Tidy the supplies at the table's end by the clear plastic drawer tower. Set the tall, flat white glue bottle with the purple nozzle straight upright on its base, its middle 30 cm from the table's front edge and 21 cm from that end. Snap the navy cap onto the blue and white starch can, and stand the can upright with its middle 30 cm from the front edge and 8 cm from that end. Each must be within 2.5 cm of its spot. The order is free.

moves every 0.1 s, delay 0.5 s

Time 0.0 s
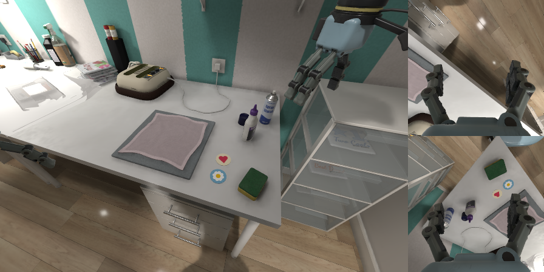C544 R563547332500600500410500455104e626508287 L399577299500600500410499456104e433545232

hold
R500502500 L500502500
R500509500e500509500 L500509500e500509500
R500518499e501516500 L500518499e500518500
R500524499e501521500 L501525499e500523499
R500525500e500522499 L500525500e501522499
R500522500e500520500 L500522500e500521500
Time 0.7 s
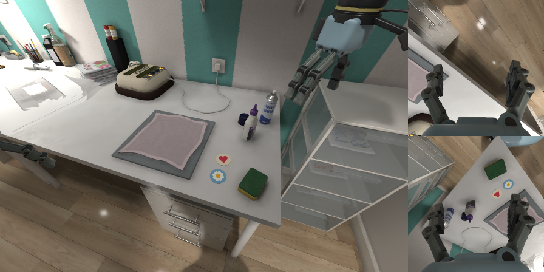C544 R563547332500600500410500455104e626508287 L399577299500600500410499456104e433545232

R500519500e501517501 L500519500e500521501
R500517500e502514502 L500517500e499521501
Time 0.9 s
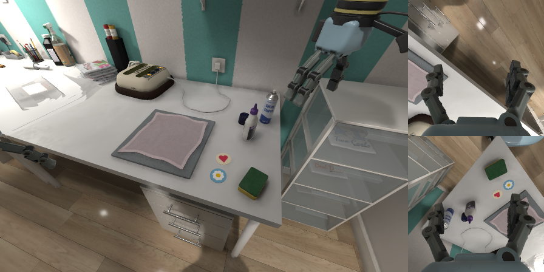C544 R563548332500600500410500455104e626509287 L398578299500600500410499456104e433545232

R500512500e504509504 L500512500e499519502
hold
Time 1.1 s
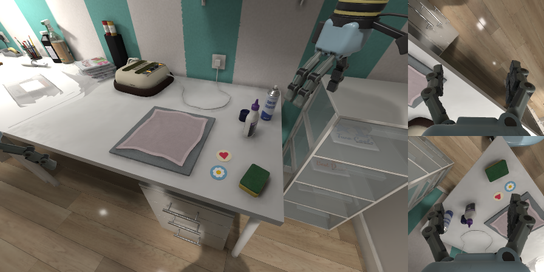C544 R563549332500600500410500455104e626508287 L399578299500600499410499456104e433545231

hold
hold
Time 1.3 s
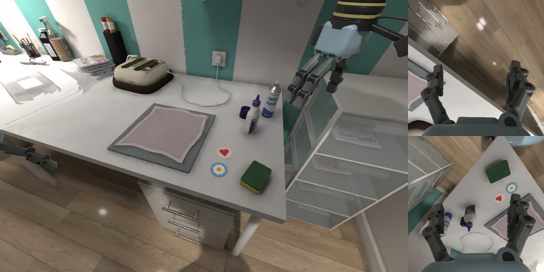C544 R563549332500600500410500455104e626508287 L399579299500600499410500456104e433546231

hold
hold
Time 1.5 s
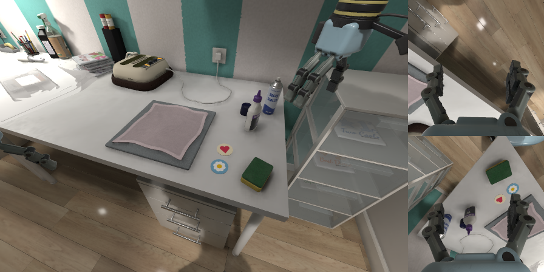C544 R563548332500600499410499455104e627506287 L399578299500600499410500456104e433544231

R499507505500500500470
R498513511501501500500
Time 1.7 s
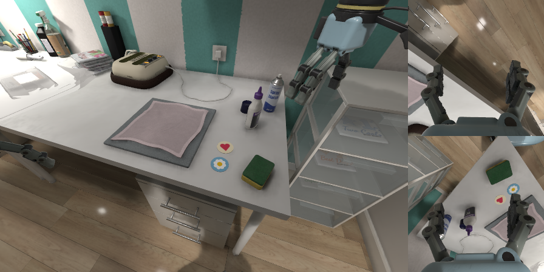C544 R563547332500600500410500455104e627505288 L399576299500600500410499456104e433545231

R495520518503505500500
R492523522505509499500
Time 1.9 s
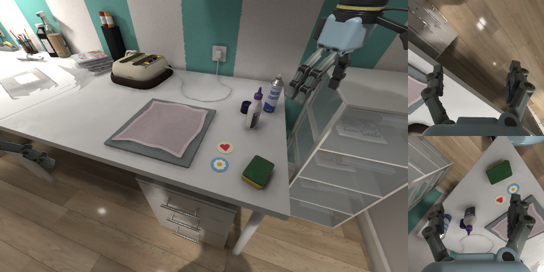C544 R563547332500600500410500455104e627505288 L399577299500600500410500456104e433545232

R491520522508513498500
R491515519509515498500
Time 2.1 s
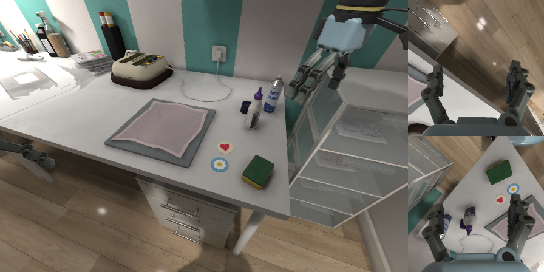C544 R563547332500600500411500455104e627505288 L399577299500600500410500456104e433545232

R491512516510515498500
R490511515510515498500
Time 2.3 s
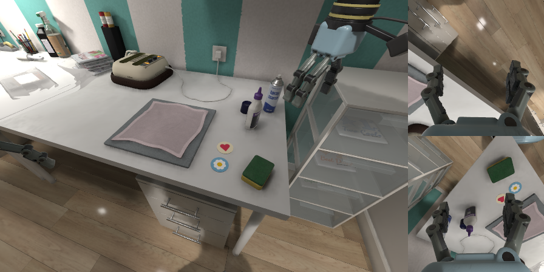C544 R562551335500600501410500457085e624511287 L399577299500600500410499456104e433545232

R490509514510515499500
R490508513510515499500
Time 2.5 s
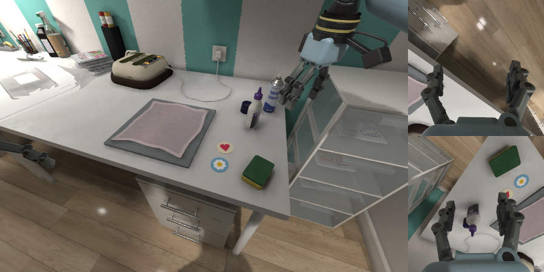C544 R560556340500600504407502464074e617521286 L399577299500600500410499456104e433545231

R490507512510515498500
R489506512510515498500
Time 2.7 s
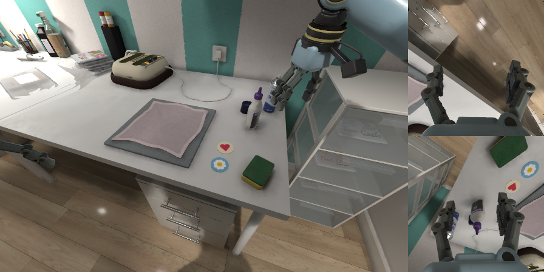C544 R559559344502599511403505475074e611529285 L399577299500600500410499456104e433545232

R488504512510515498500
R489504511510515499500
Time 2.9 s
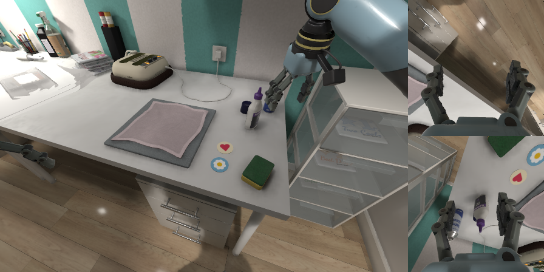C544 R556561347505598517401507486074e604535284 L399577299500600500410499456104e433545232

R489504510510515499500
R488503510510515498500
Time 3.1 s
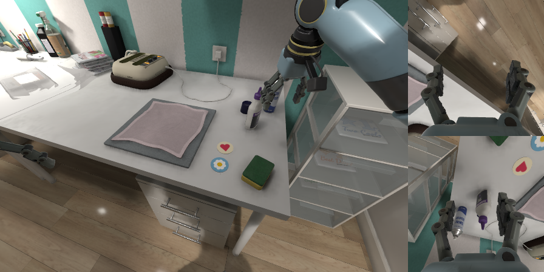C544 R554563350508597523400509498074e598539282 L399577299500600500410499456104e433545232

R488502510510515498500
R488502510510515498500
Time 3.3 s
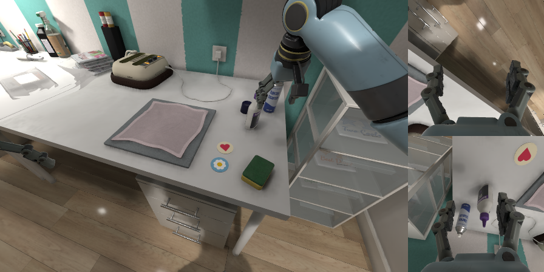C544 R552564353512595529401510510074e590544281 L399577299500600500410499456104e433545232

R488501510510515499500
R487501510510515499500
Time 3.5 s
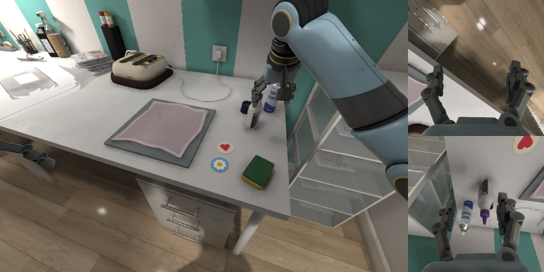C544 R550565354515593532402510519074e583547279 L399577299500600500410499456104e433545232

R487501509509515498500
R487500508509514498500
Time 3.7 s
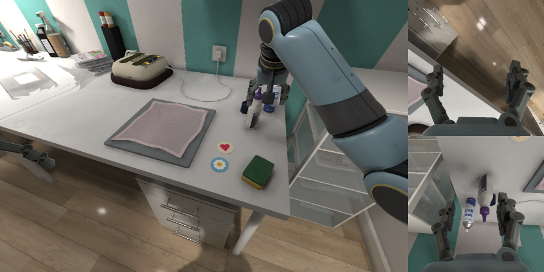C544 R547566357522590538406509533074e575550277 L399577299500600500410499456104e433545232

R488500508508511499500
R491500507505507500500
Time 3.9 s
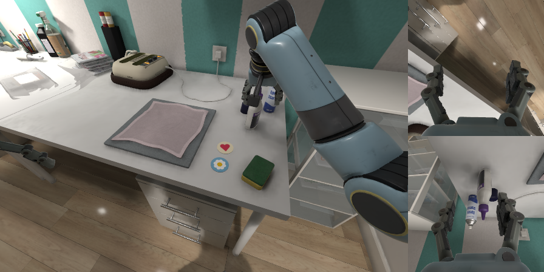C544 R545566359527587541411507544074e567552275 L399577299500600500410499456104e433545232

R495500504503504500500
hold
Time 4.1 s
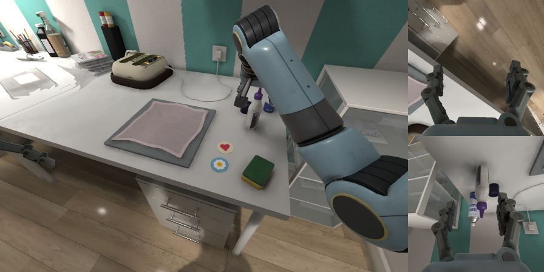C544 R542567362533584543416504554074e559552274 L399577299500600500410499456104e433545232

hold
hold
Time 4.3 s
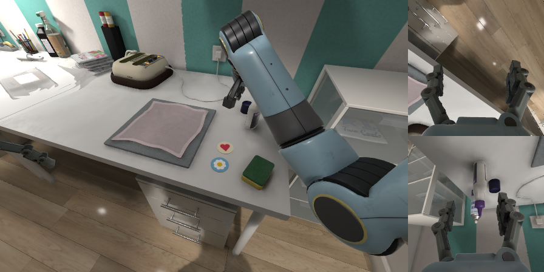C544 R539567363538581545422502563074e552552273 L399577299500600500410499456104e433545232

R504507505
R509516511
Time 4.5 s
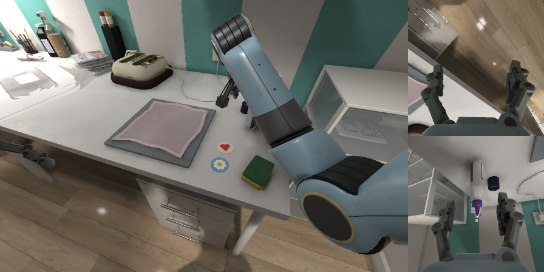C544 R538567365540580545425500566074e548552274 L399577299500600500410499456104e433545232

R516527519500501500500
R521535525500502500500
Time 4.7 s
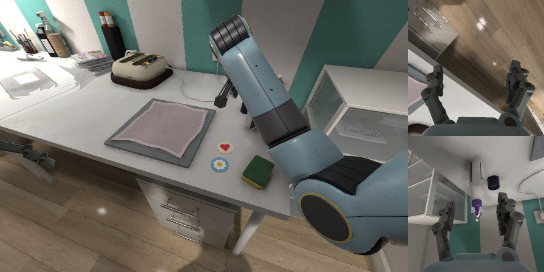C544 R537567365541579545426500567074e547551274 L399577299500600500410500456104e433545232

R523538526500503500500
R521535523500503501500
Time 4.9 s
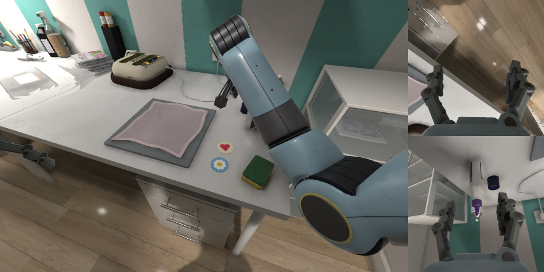C544 R537567365541579546426500567074e547551274 L399577299500600500410500456104e433545232

R516527517
R511516511
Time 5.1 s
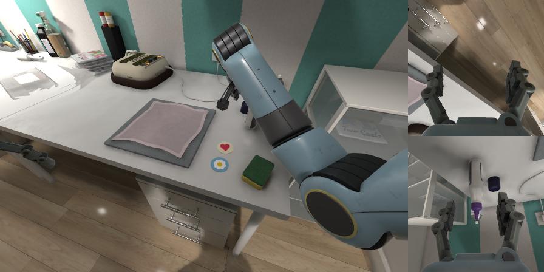C544 R540572368541579545426500567074e549551275 L399577299500600500410500456104e433545232

R506507505
R502502501
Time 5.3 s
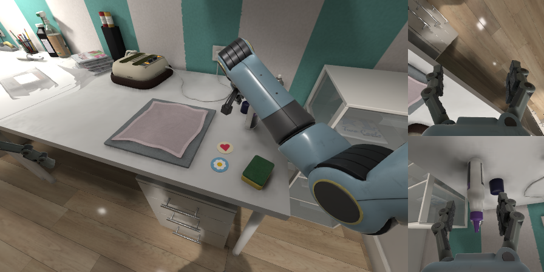C544 R545580374542579544427500569074e554551278 L399577299500600500410500456104e433545232

hold
hold
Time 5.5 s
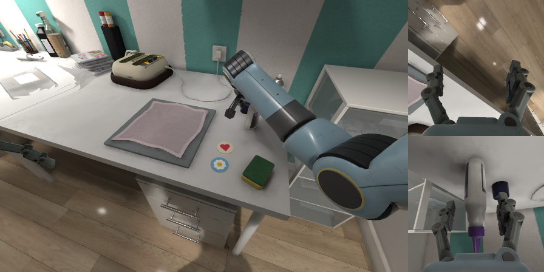C544 R549587379543579543429500570074e557549282 L399577299500600500410500456104e433545231

hold
hold
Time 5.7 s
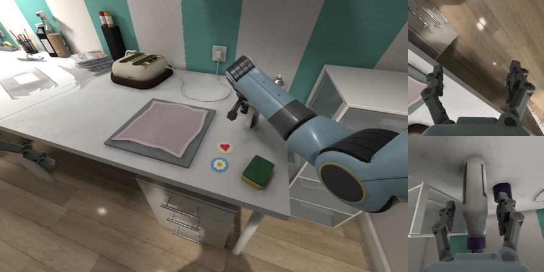C544 R551590381543579543429500570074e558548283 L399577299500600500410500456104e433545231

R500499500500500500464
hold
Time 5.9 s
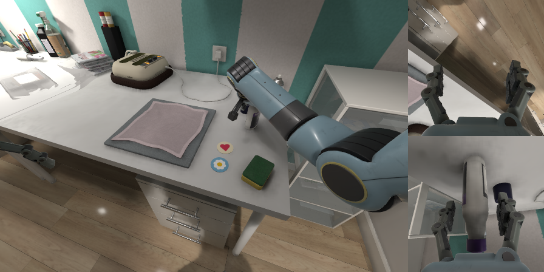C544 R551591381542579543429500570074e559548284 L399577299500600500410500456104e433545232

hold
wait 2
R500500499500500500495
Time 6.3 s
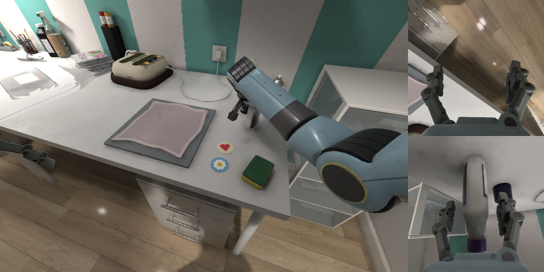C544 R551591381542580543429500570074e559548284 L399577299500600500410500456104e433545232

R497495499500499500500
R492488499500497500500
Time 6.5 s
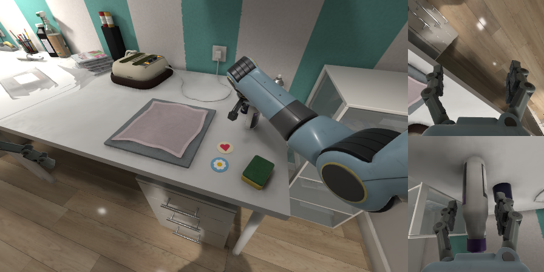C544 R551590381542580543429500570068e559548284 L399577299500600500410500456104e433545232

R480484498500493500500
R466488496500487500500
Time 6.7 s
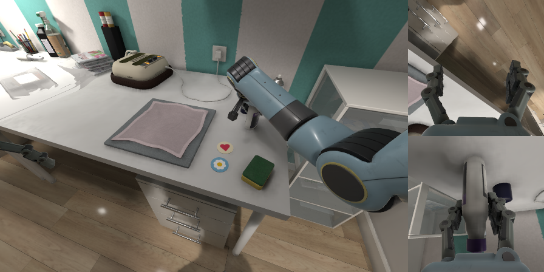C544 R551590381542580543429500570041e559548284 L399577299500600500410500456104e433545232

R460497496500484499500
R465508496501485499500
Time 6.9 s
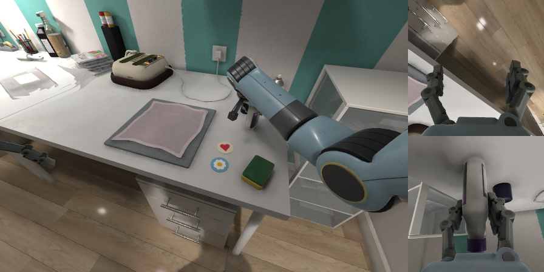C544 R551590381542580543429500570040e559548284 L399577299500600500410500456104e433545232

R476514497501490500500
R489513498
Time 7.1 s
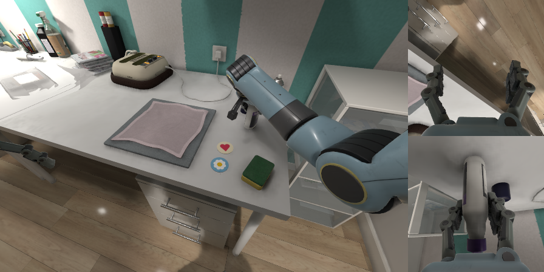C544 R549588380541580544427500569040e558549283 L399577299500600499410499456104e433545231

R496508499500499501500
hold
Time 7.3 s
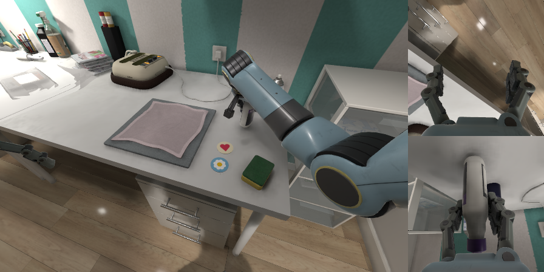C544 R545586380539580546423500564040e555549281 L399577299500600499410499456104e433545231

hold
hold
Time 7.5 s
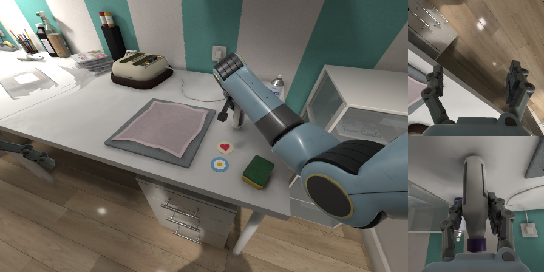C544 R535587379532579552415501552040e551550279 L399577299500600499410499456104e433545232

R500504499499500500538
hold
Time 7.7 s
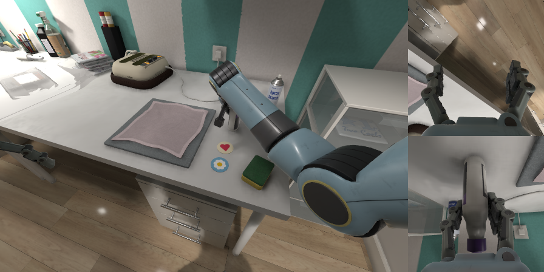C544 R532590379530579553413500549040e549550277 L399577299500600499410499456104e433545232

hold
hold
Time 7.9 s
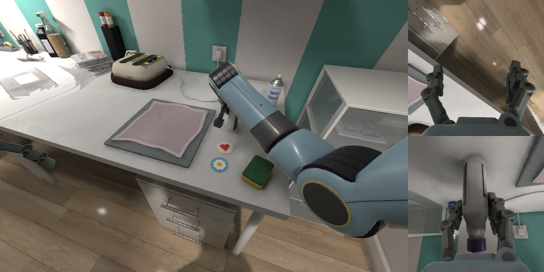C544 R531590379530579554413500549040e549550278 L399577299500600500410500456104e433545232

hold
hold
R499496497
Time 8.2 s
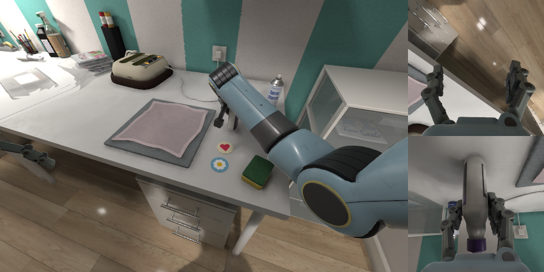C544 R531591379530579554413500549041e549550277 L399577299500600500410500456104e433545232

R496488492
R492475487499499501500
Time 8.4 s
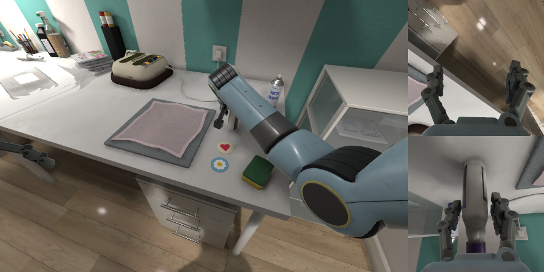C544 R531592379530579553413500549061e549550277 L399577299500600499410500456104e433545231

R490461484499498501500
R494454492497494501500
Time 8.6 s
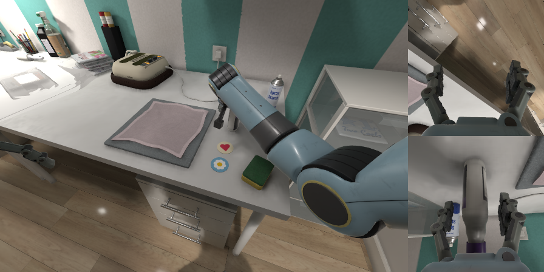C544 R531591379530579553413500549078e549550277 L399577299500600500410500456104e433545232

R503454508495489501500
R514465526493486501500
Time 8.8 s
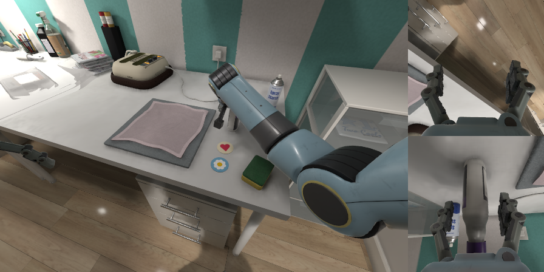C544 R531591379530579553413500549078e549551277 L399577299500600500410500456104e433545232

R523483538492484502500
R529501541493484502500
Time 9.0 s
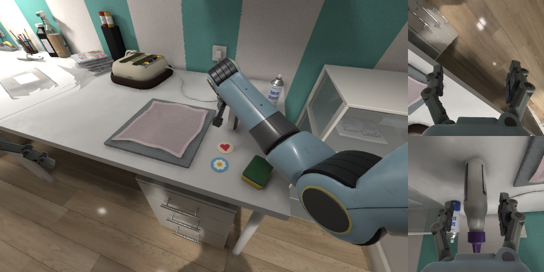C544 R530586376529580553413500549078e548551275 L399577299500600499410499456104e433545232

R533514539494485502500
R534524535494487502500
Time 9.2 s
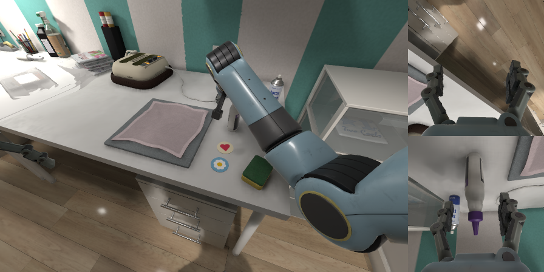C544 R528576373526581553411500545078e547551275 L399577299500600500410500456104e433545232

R532533530495489502500
R525534522497492502500
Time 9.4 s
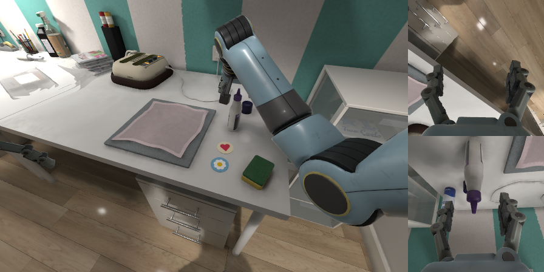C544 R529569376522582552407500538078e552549283 L399577299500600500410500456104e433545232

R515528513
R507518507
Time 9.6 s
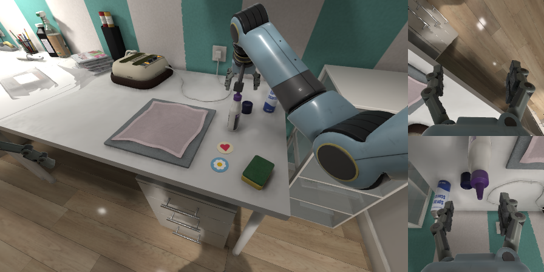C544 R536568387513586549403502524078e561544291 L399577299500600500410500456104e433545231

hold
hold
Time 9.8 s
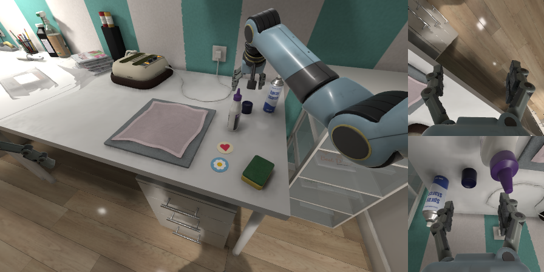C544 R543574395508589546401501514078e568540297 L399577299500600500410500456104e433545232

R500500499
hold
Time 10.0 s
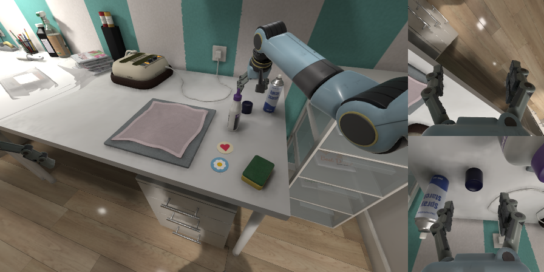C544 R549581400503590543400500507078e571537300 L399577299500600500410500456104e433545231

R500505501
R498514505
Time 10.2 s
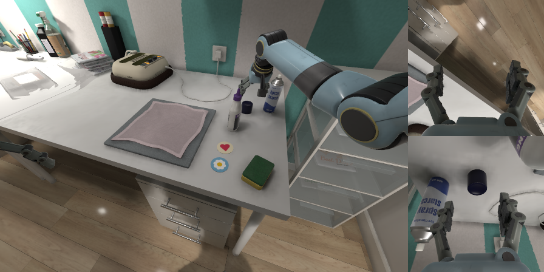C544 R550585401503590543400500507078e571536301 L399577299500600500410499456104e433545231

R498527509
R499538513
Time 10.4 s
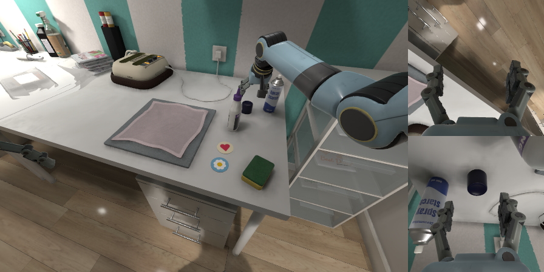C544 R550586402503590543400500507078e571536301 L399577299500600500410500456104e433545232

R500537512
R500527508
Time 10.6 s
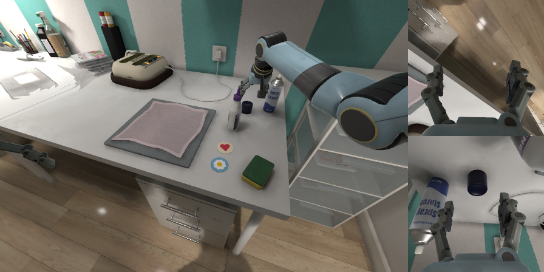C544 R550586402503590544400500507078e571537301 L399577299500600500410500456104e433545232

R501514504
R500505501
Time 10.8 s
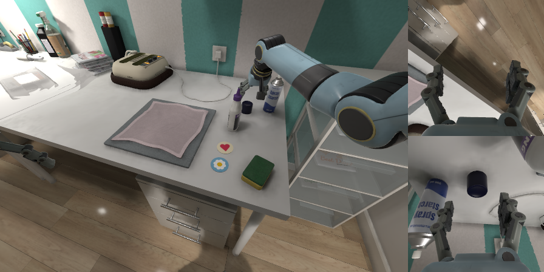C544 R550589403503590543400500507078e569536302 L399577299500600500410500456104e433545232

hold
hold
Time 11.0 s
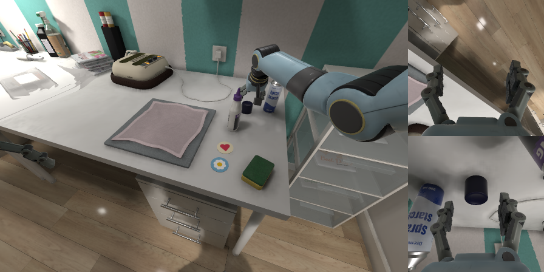C544 R550597406503590543400500507078e565534304 L399577299500600500410499456104e433545232

hold
R500500500500500500467
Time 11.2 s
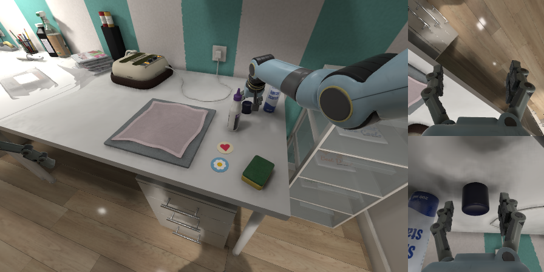C544 R550602407503590543400500507078e562531307 L399577299500600500410499456104e433545231

hold
hold
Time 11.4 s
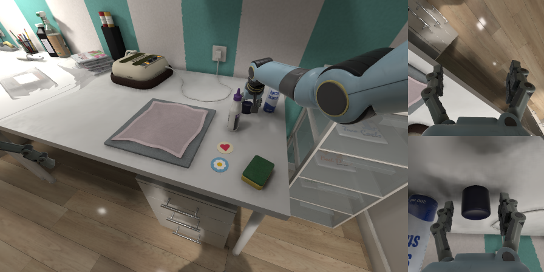C544 R550605408503590543400500507078e561530308 L399577299500600500410499456104e433545232

hold
hold
hold
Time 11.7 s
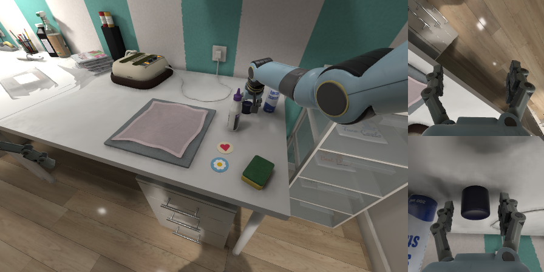C544 R550605408503590544400500507078e561531308 L399577299500600500410500456104e433545232

R501495499
R501487499
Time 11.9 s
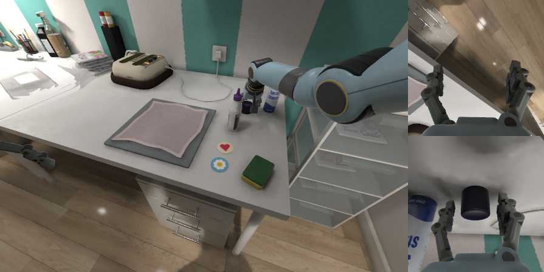C544 R550605408503590544400500507069e561530308 L399577299500600500410500456104e433545232

R501475500500500500495
R502462499
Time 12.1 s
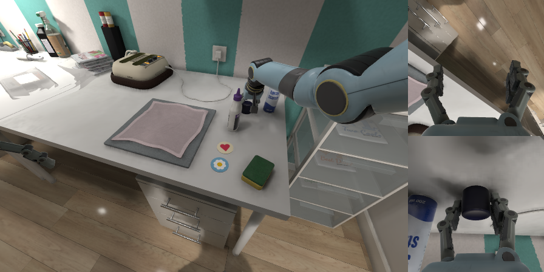C544 R550605408503590544400500507051e561530308 L399577299500600500410500456104e433545232

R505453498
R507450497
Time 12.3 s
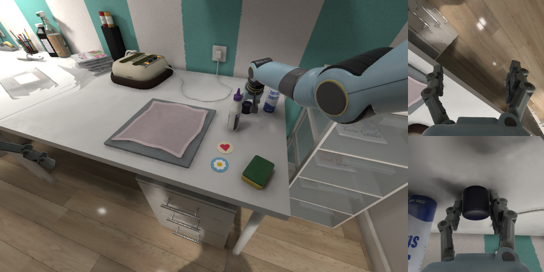C544 R550605408503590543400500507049e561530308 L399577299500600500410500456104e433545232

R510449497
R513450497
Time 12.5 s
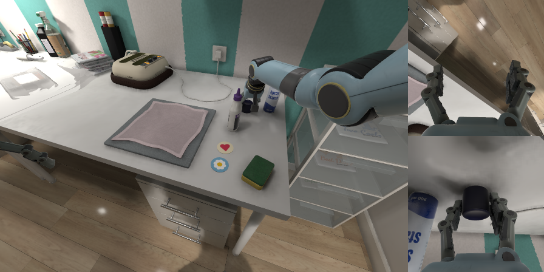C544 R550603408503590544400500507049e563531307 L399577299500600499410500456104e433545231

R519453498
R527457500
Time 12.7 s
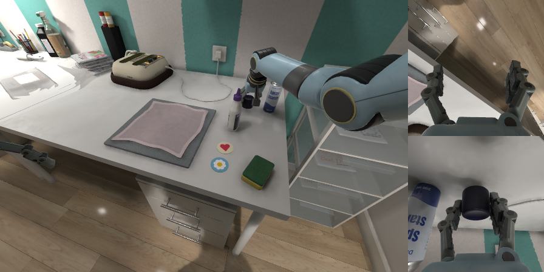C544 R550595408503590544400500506050e565533306 L399577299500600499410500456104e433545231

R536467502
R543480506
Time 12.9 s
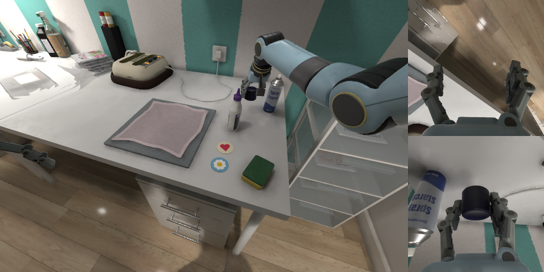C544 R551587407503590544400500506050e569533305 L399577299500600499410500456104e433545232

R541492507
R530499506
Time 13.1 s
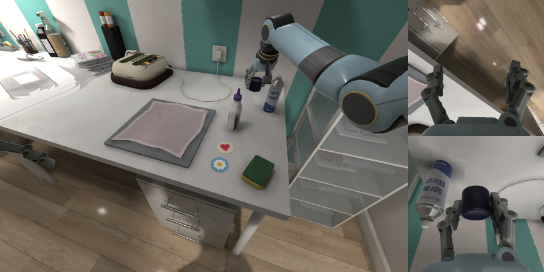C544 R554574406503590544400500506051e573532305 L399577299500600499410500456104e433545232

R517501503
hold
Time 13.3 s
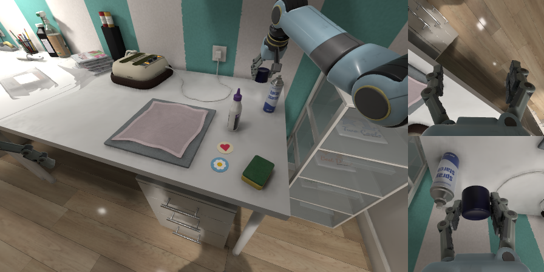C544 R558566406503590544400500506051e578529307 L399577299500600500410500456104e433545232

R502500500
hold
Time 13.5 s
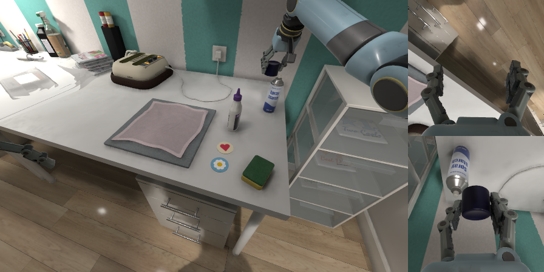C544 R568560407503590543400500506050e585526308 L399577299500600500410500456104e433545232

hold
R500508500501500500490
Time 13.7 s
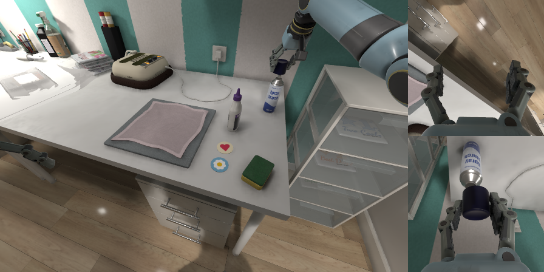C544 R575560409503590543400500506048e589524308 L399577299500600500410500456104e432545231

R500517501
R500521501
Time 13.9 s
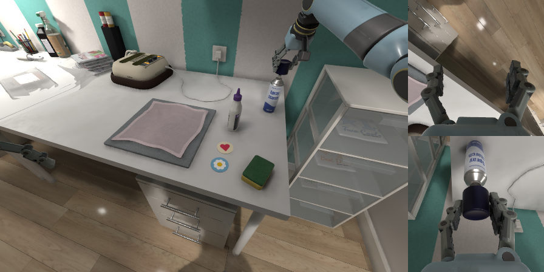C544 R577560409503590543400500506048e590523308 L399577299500600500410500456104e433545231

R499519501
R499516500
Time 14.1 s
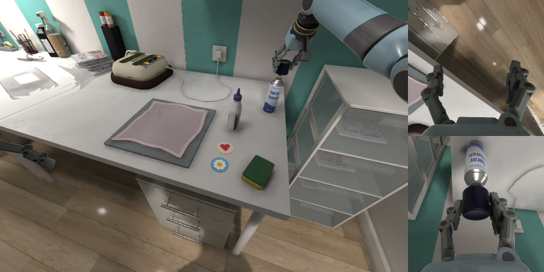C544 R577560409503590543400500506048e590523308 L399577299500600500410500456104e433545232

R500512499
R501509500
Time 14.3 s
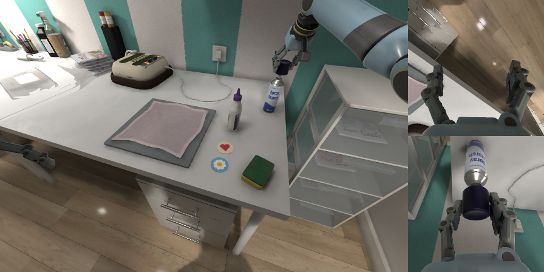C544 R577561409503590544400500506048e589524307 L399577299500600500410500456104e433545232

R501510500
R501514501499500500500
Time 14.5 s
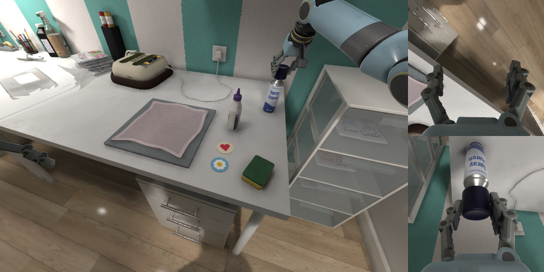C544 R577565410503590544400500506048e588525307 L399577299500600500410500456104e433545232

R501516501
R501517500
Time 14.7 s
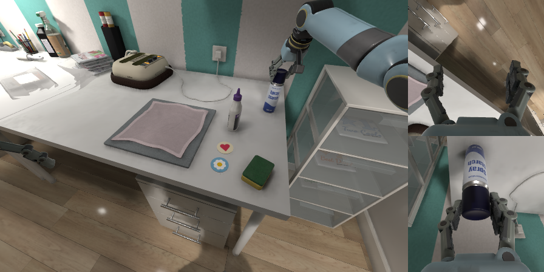C544 R577570410503590544400500506049e587526307 L399577299500600500410500456104e433545232

R501516500
R501512500
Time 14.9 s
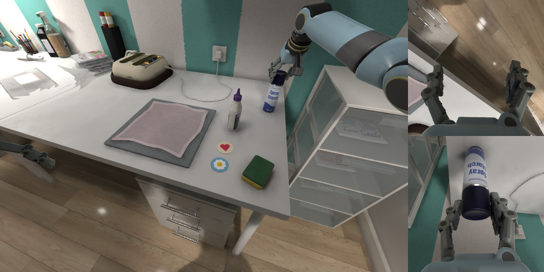C544 R577571410503589545400500506050e587526307 L399577299500600500410500456104e433545232

R501506499
R501500499
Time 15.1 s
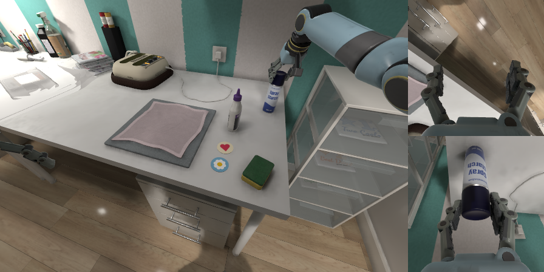C544 R577571411502589545400500506050e587526308 L399577299500600500410500456104e433545232

R501494498
R500488498
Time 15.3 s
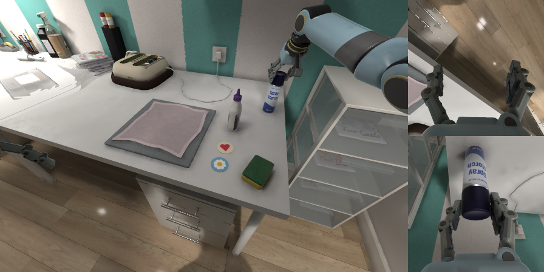C544 R577571411502589545400500506050e587526308 L399577299500600500410500456104e433545232

R499484500
R500486500
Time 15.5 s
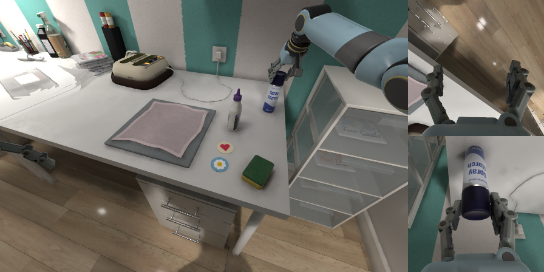C544 R577571411502589545400500506050e587526307 L399577299500600500410500456104e433545232

R500489499
R500492499
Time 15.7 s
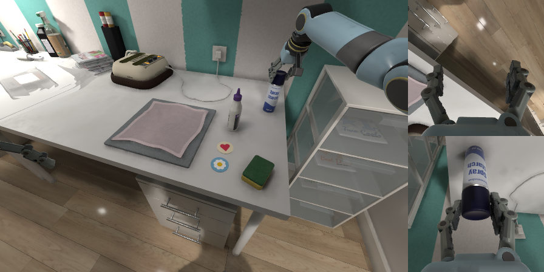C544 R577571410502589545400500506050e588526306 L399577299500600499410500456104e433545232

hold
hold
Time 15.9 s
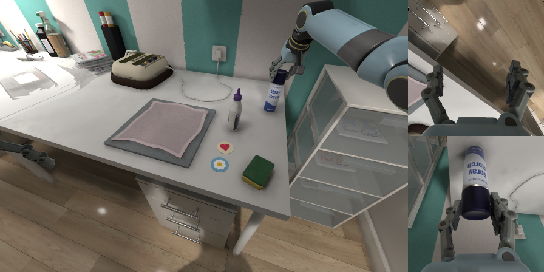C544 R577570409503590544400500506050e588525306 L399577299500600499410499456104e433545231

hold
R497499491
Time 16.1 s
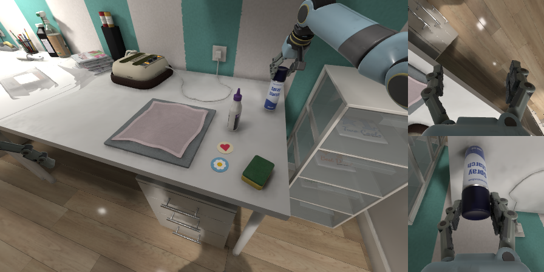C544 R577566410503590544400500506050e588525307 L399577299500600500410500456104e433545232

R493499481
R488499467
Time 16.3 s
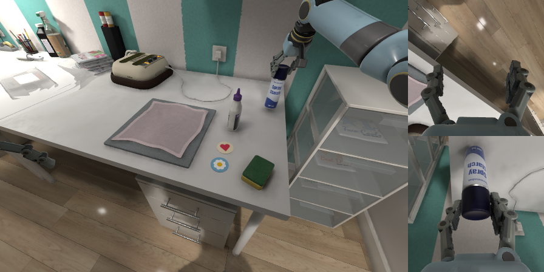C544 R577565410503590544400500506050e589524307 L399577299500600500410499456104e433545231

R483499457
R481500450
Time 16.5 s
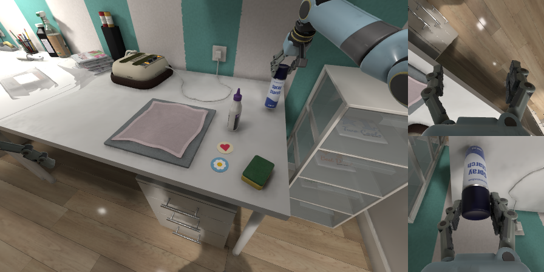C544 R577564410503590544400500506050e589524307 L399577299500600500410499456104e433545232

R480501449
R481503449
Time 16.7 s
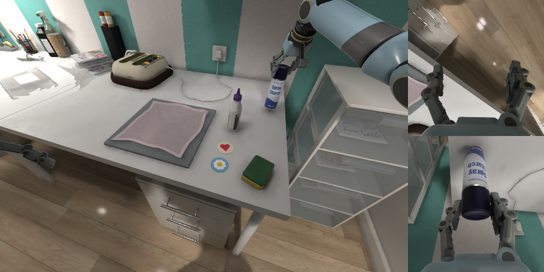C544 R576565407503590544400500506050e590525306 L399577299500600499410500456104e433545231

R482506452
R485511462
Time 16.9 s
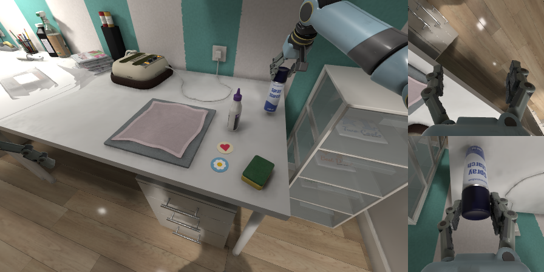C544 R573564399503590544400500507050e593528302 L399577299500600499410500456104e433545231

R490514474
R495514486
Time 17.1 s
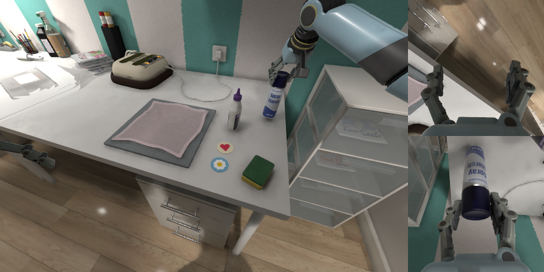C544 R570564391503590544400500507050e598531295 L399577299500600499410500456104e433545232

R498511494
hold
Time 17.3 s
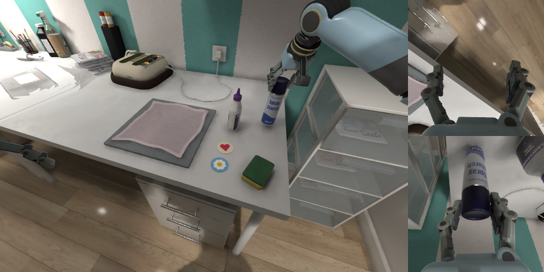C544 R566565381503590544400500507050e602533289 L399577299500600499410500456104e433545232

hold
R500504500499500500500
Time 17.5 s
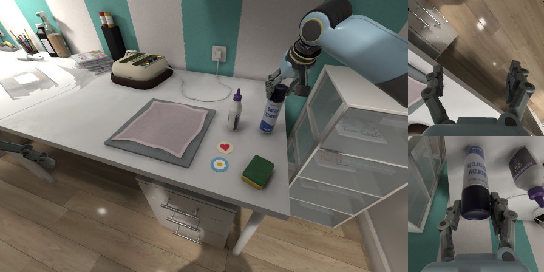C544 R562568371503590544400500507050e604535283 L399577299500600499410500456104e433545232

hold
hold
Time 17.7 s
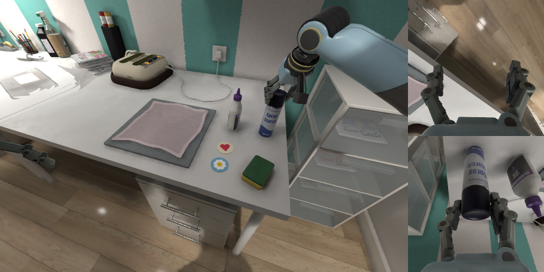C544 R561571369503590544400500507050e604536280 L399577299500600500410500456104e433545232

R500504500499500500539
hold
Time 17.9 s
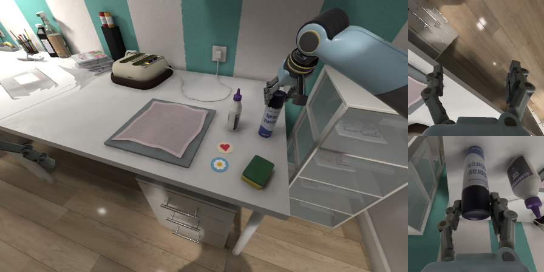C544 R561571368503590544400500507050e604537280 L399577299500600500410500456104e433545232

hold
hold
hold
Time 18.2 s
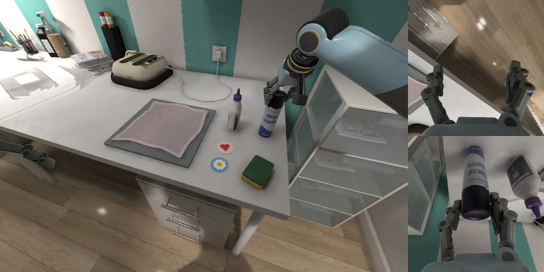C544 R561571369503590544400500507050e604537280 L399577299500600500410500456104e433545232

hold
R500499500
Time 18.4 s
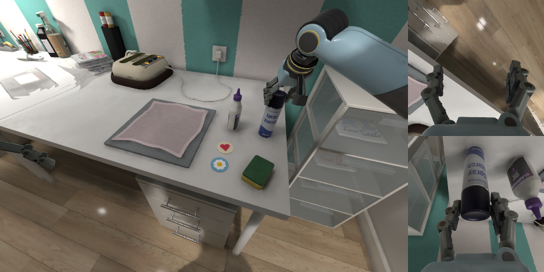C544 R561571368503590544400500507057e604537280 L399577299500600500410500456104e433545232

R500493498
R500485495
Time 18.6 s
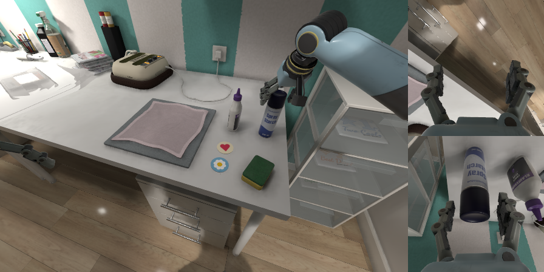C544 R561572368503590544400500507082e603537280 L399577299500600500410499456104e433545231

R500473490
R499463487
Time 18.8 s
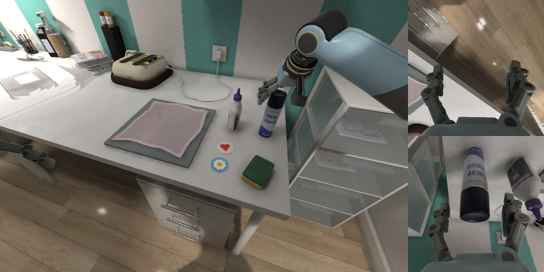C544 R561572368503590544400500507090e603537280 L399577299500600500410500456104e433545232

R499458486
R499460487
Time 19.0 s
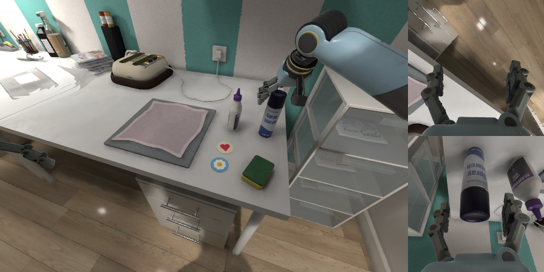C544 R561571368503590544400500507090e603537280 L399577299500600500410499456104e433545232

R499469490
R500479493
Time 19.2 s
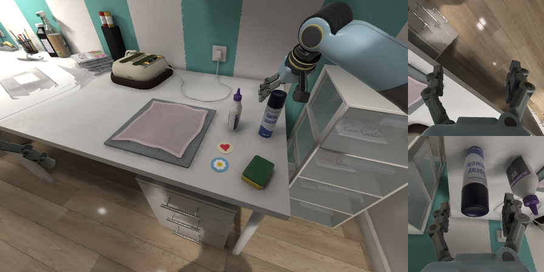C544 R561567367503590544400500507090e605536280 L399577299500600499410500456104e433545232

R500490496
hold
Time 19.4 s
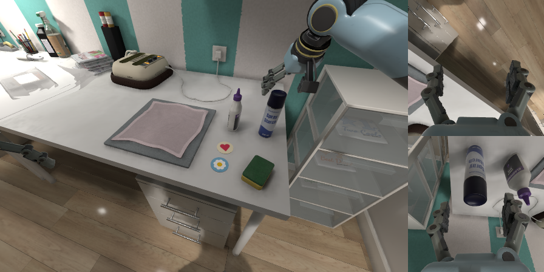C544 R561559364503590544400500507090e609532282 L399577299500600500410500456104e433545232

hold
hold
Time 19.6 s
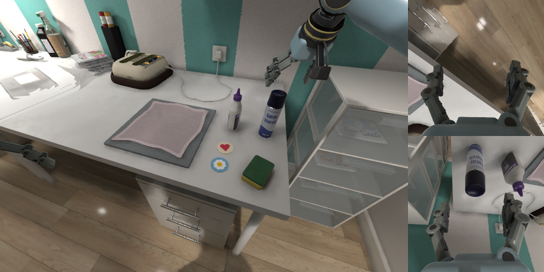C544 R560551361503590544400500506090e613527285 L399577299500600500410500456104e433545232

R500499500
hold
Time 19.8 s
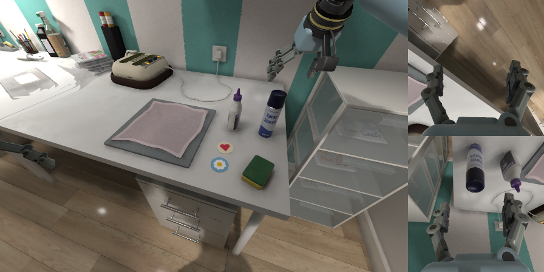C544 R560548360503590544400500507090e615524286 L399577299500600500410500456104e433545232

hold
hold
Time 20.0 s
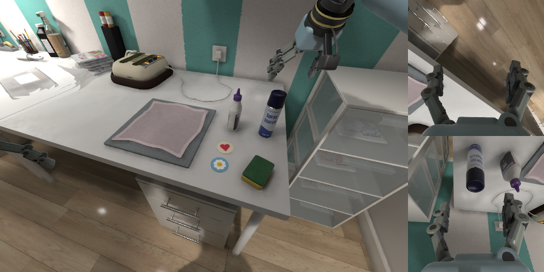C544 R560547360503590544400500507090e615523287 L399577299500600500410499456104e433545232

hold
hold
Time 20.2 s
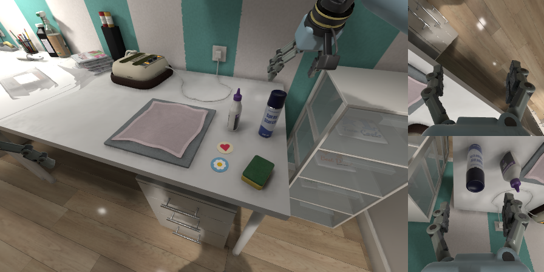C544 R560547360503590544400500507090e615523287 L399577299500600500410499456104e433545232

hold
hold
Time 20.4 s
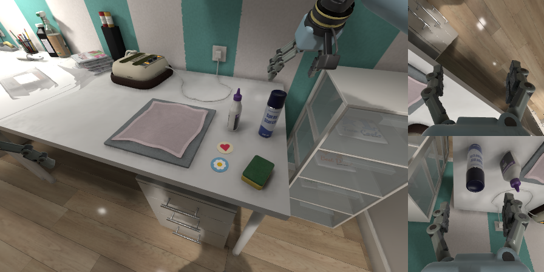C544 R560547360503590544400500507090e615523287 L399577299500600500410500456104e433545232

hold
hold
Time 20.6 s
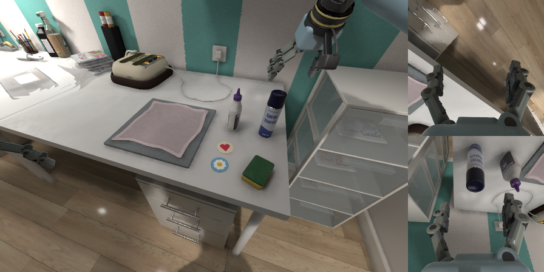C544 R560547360503590544400500507090e615523287 L399577299500600500410500456104e433545232

done
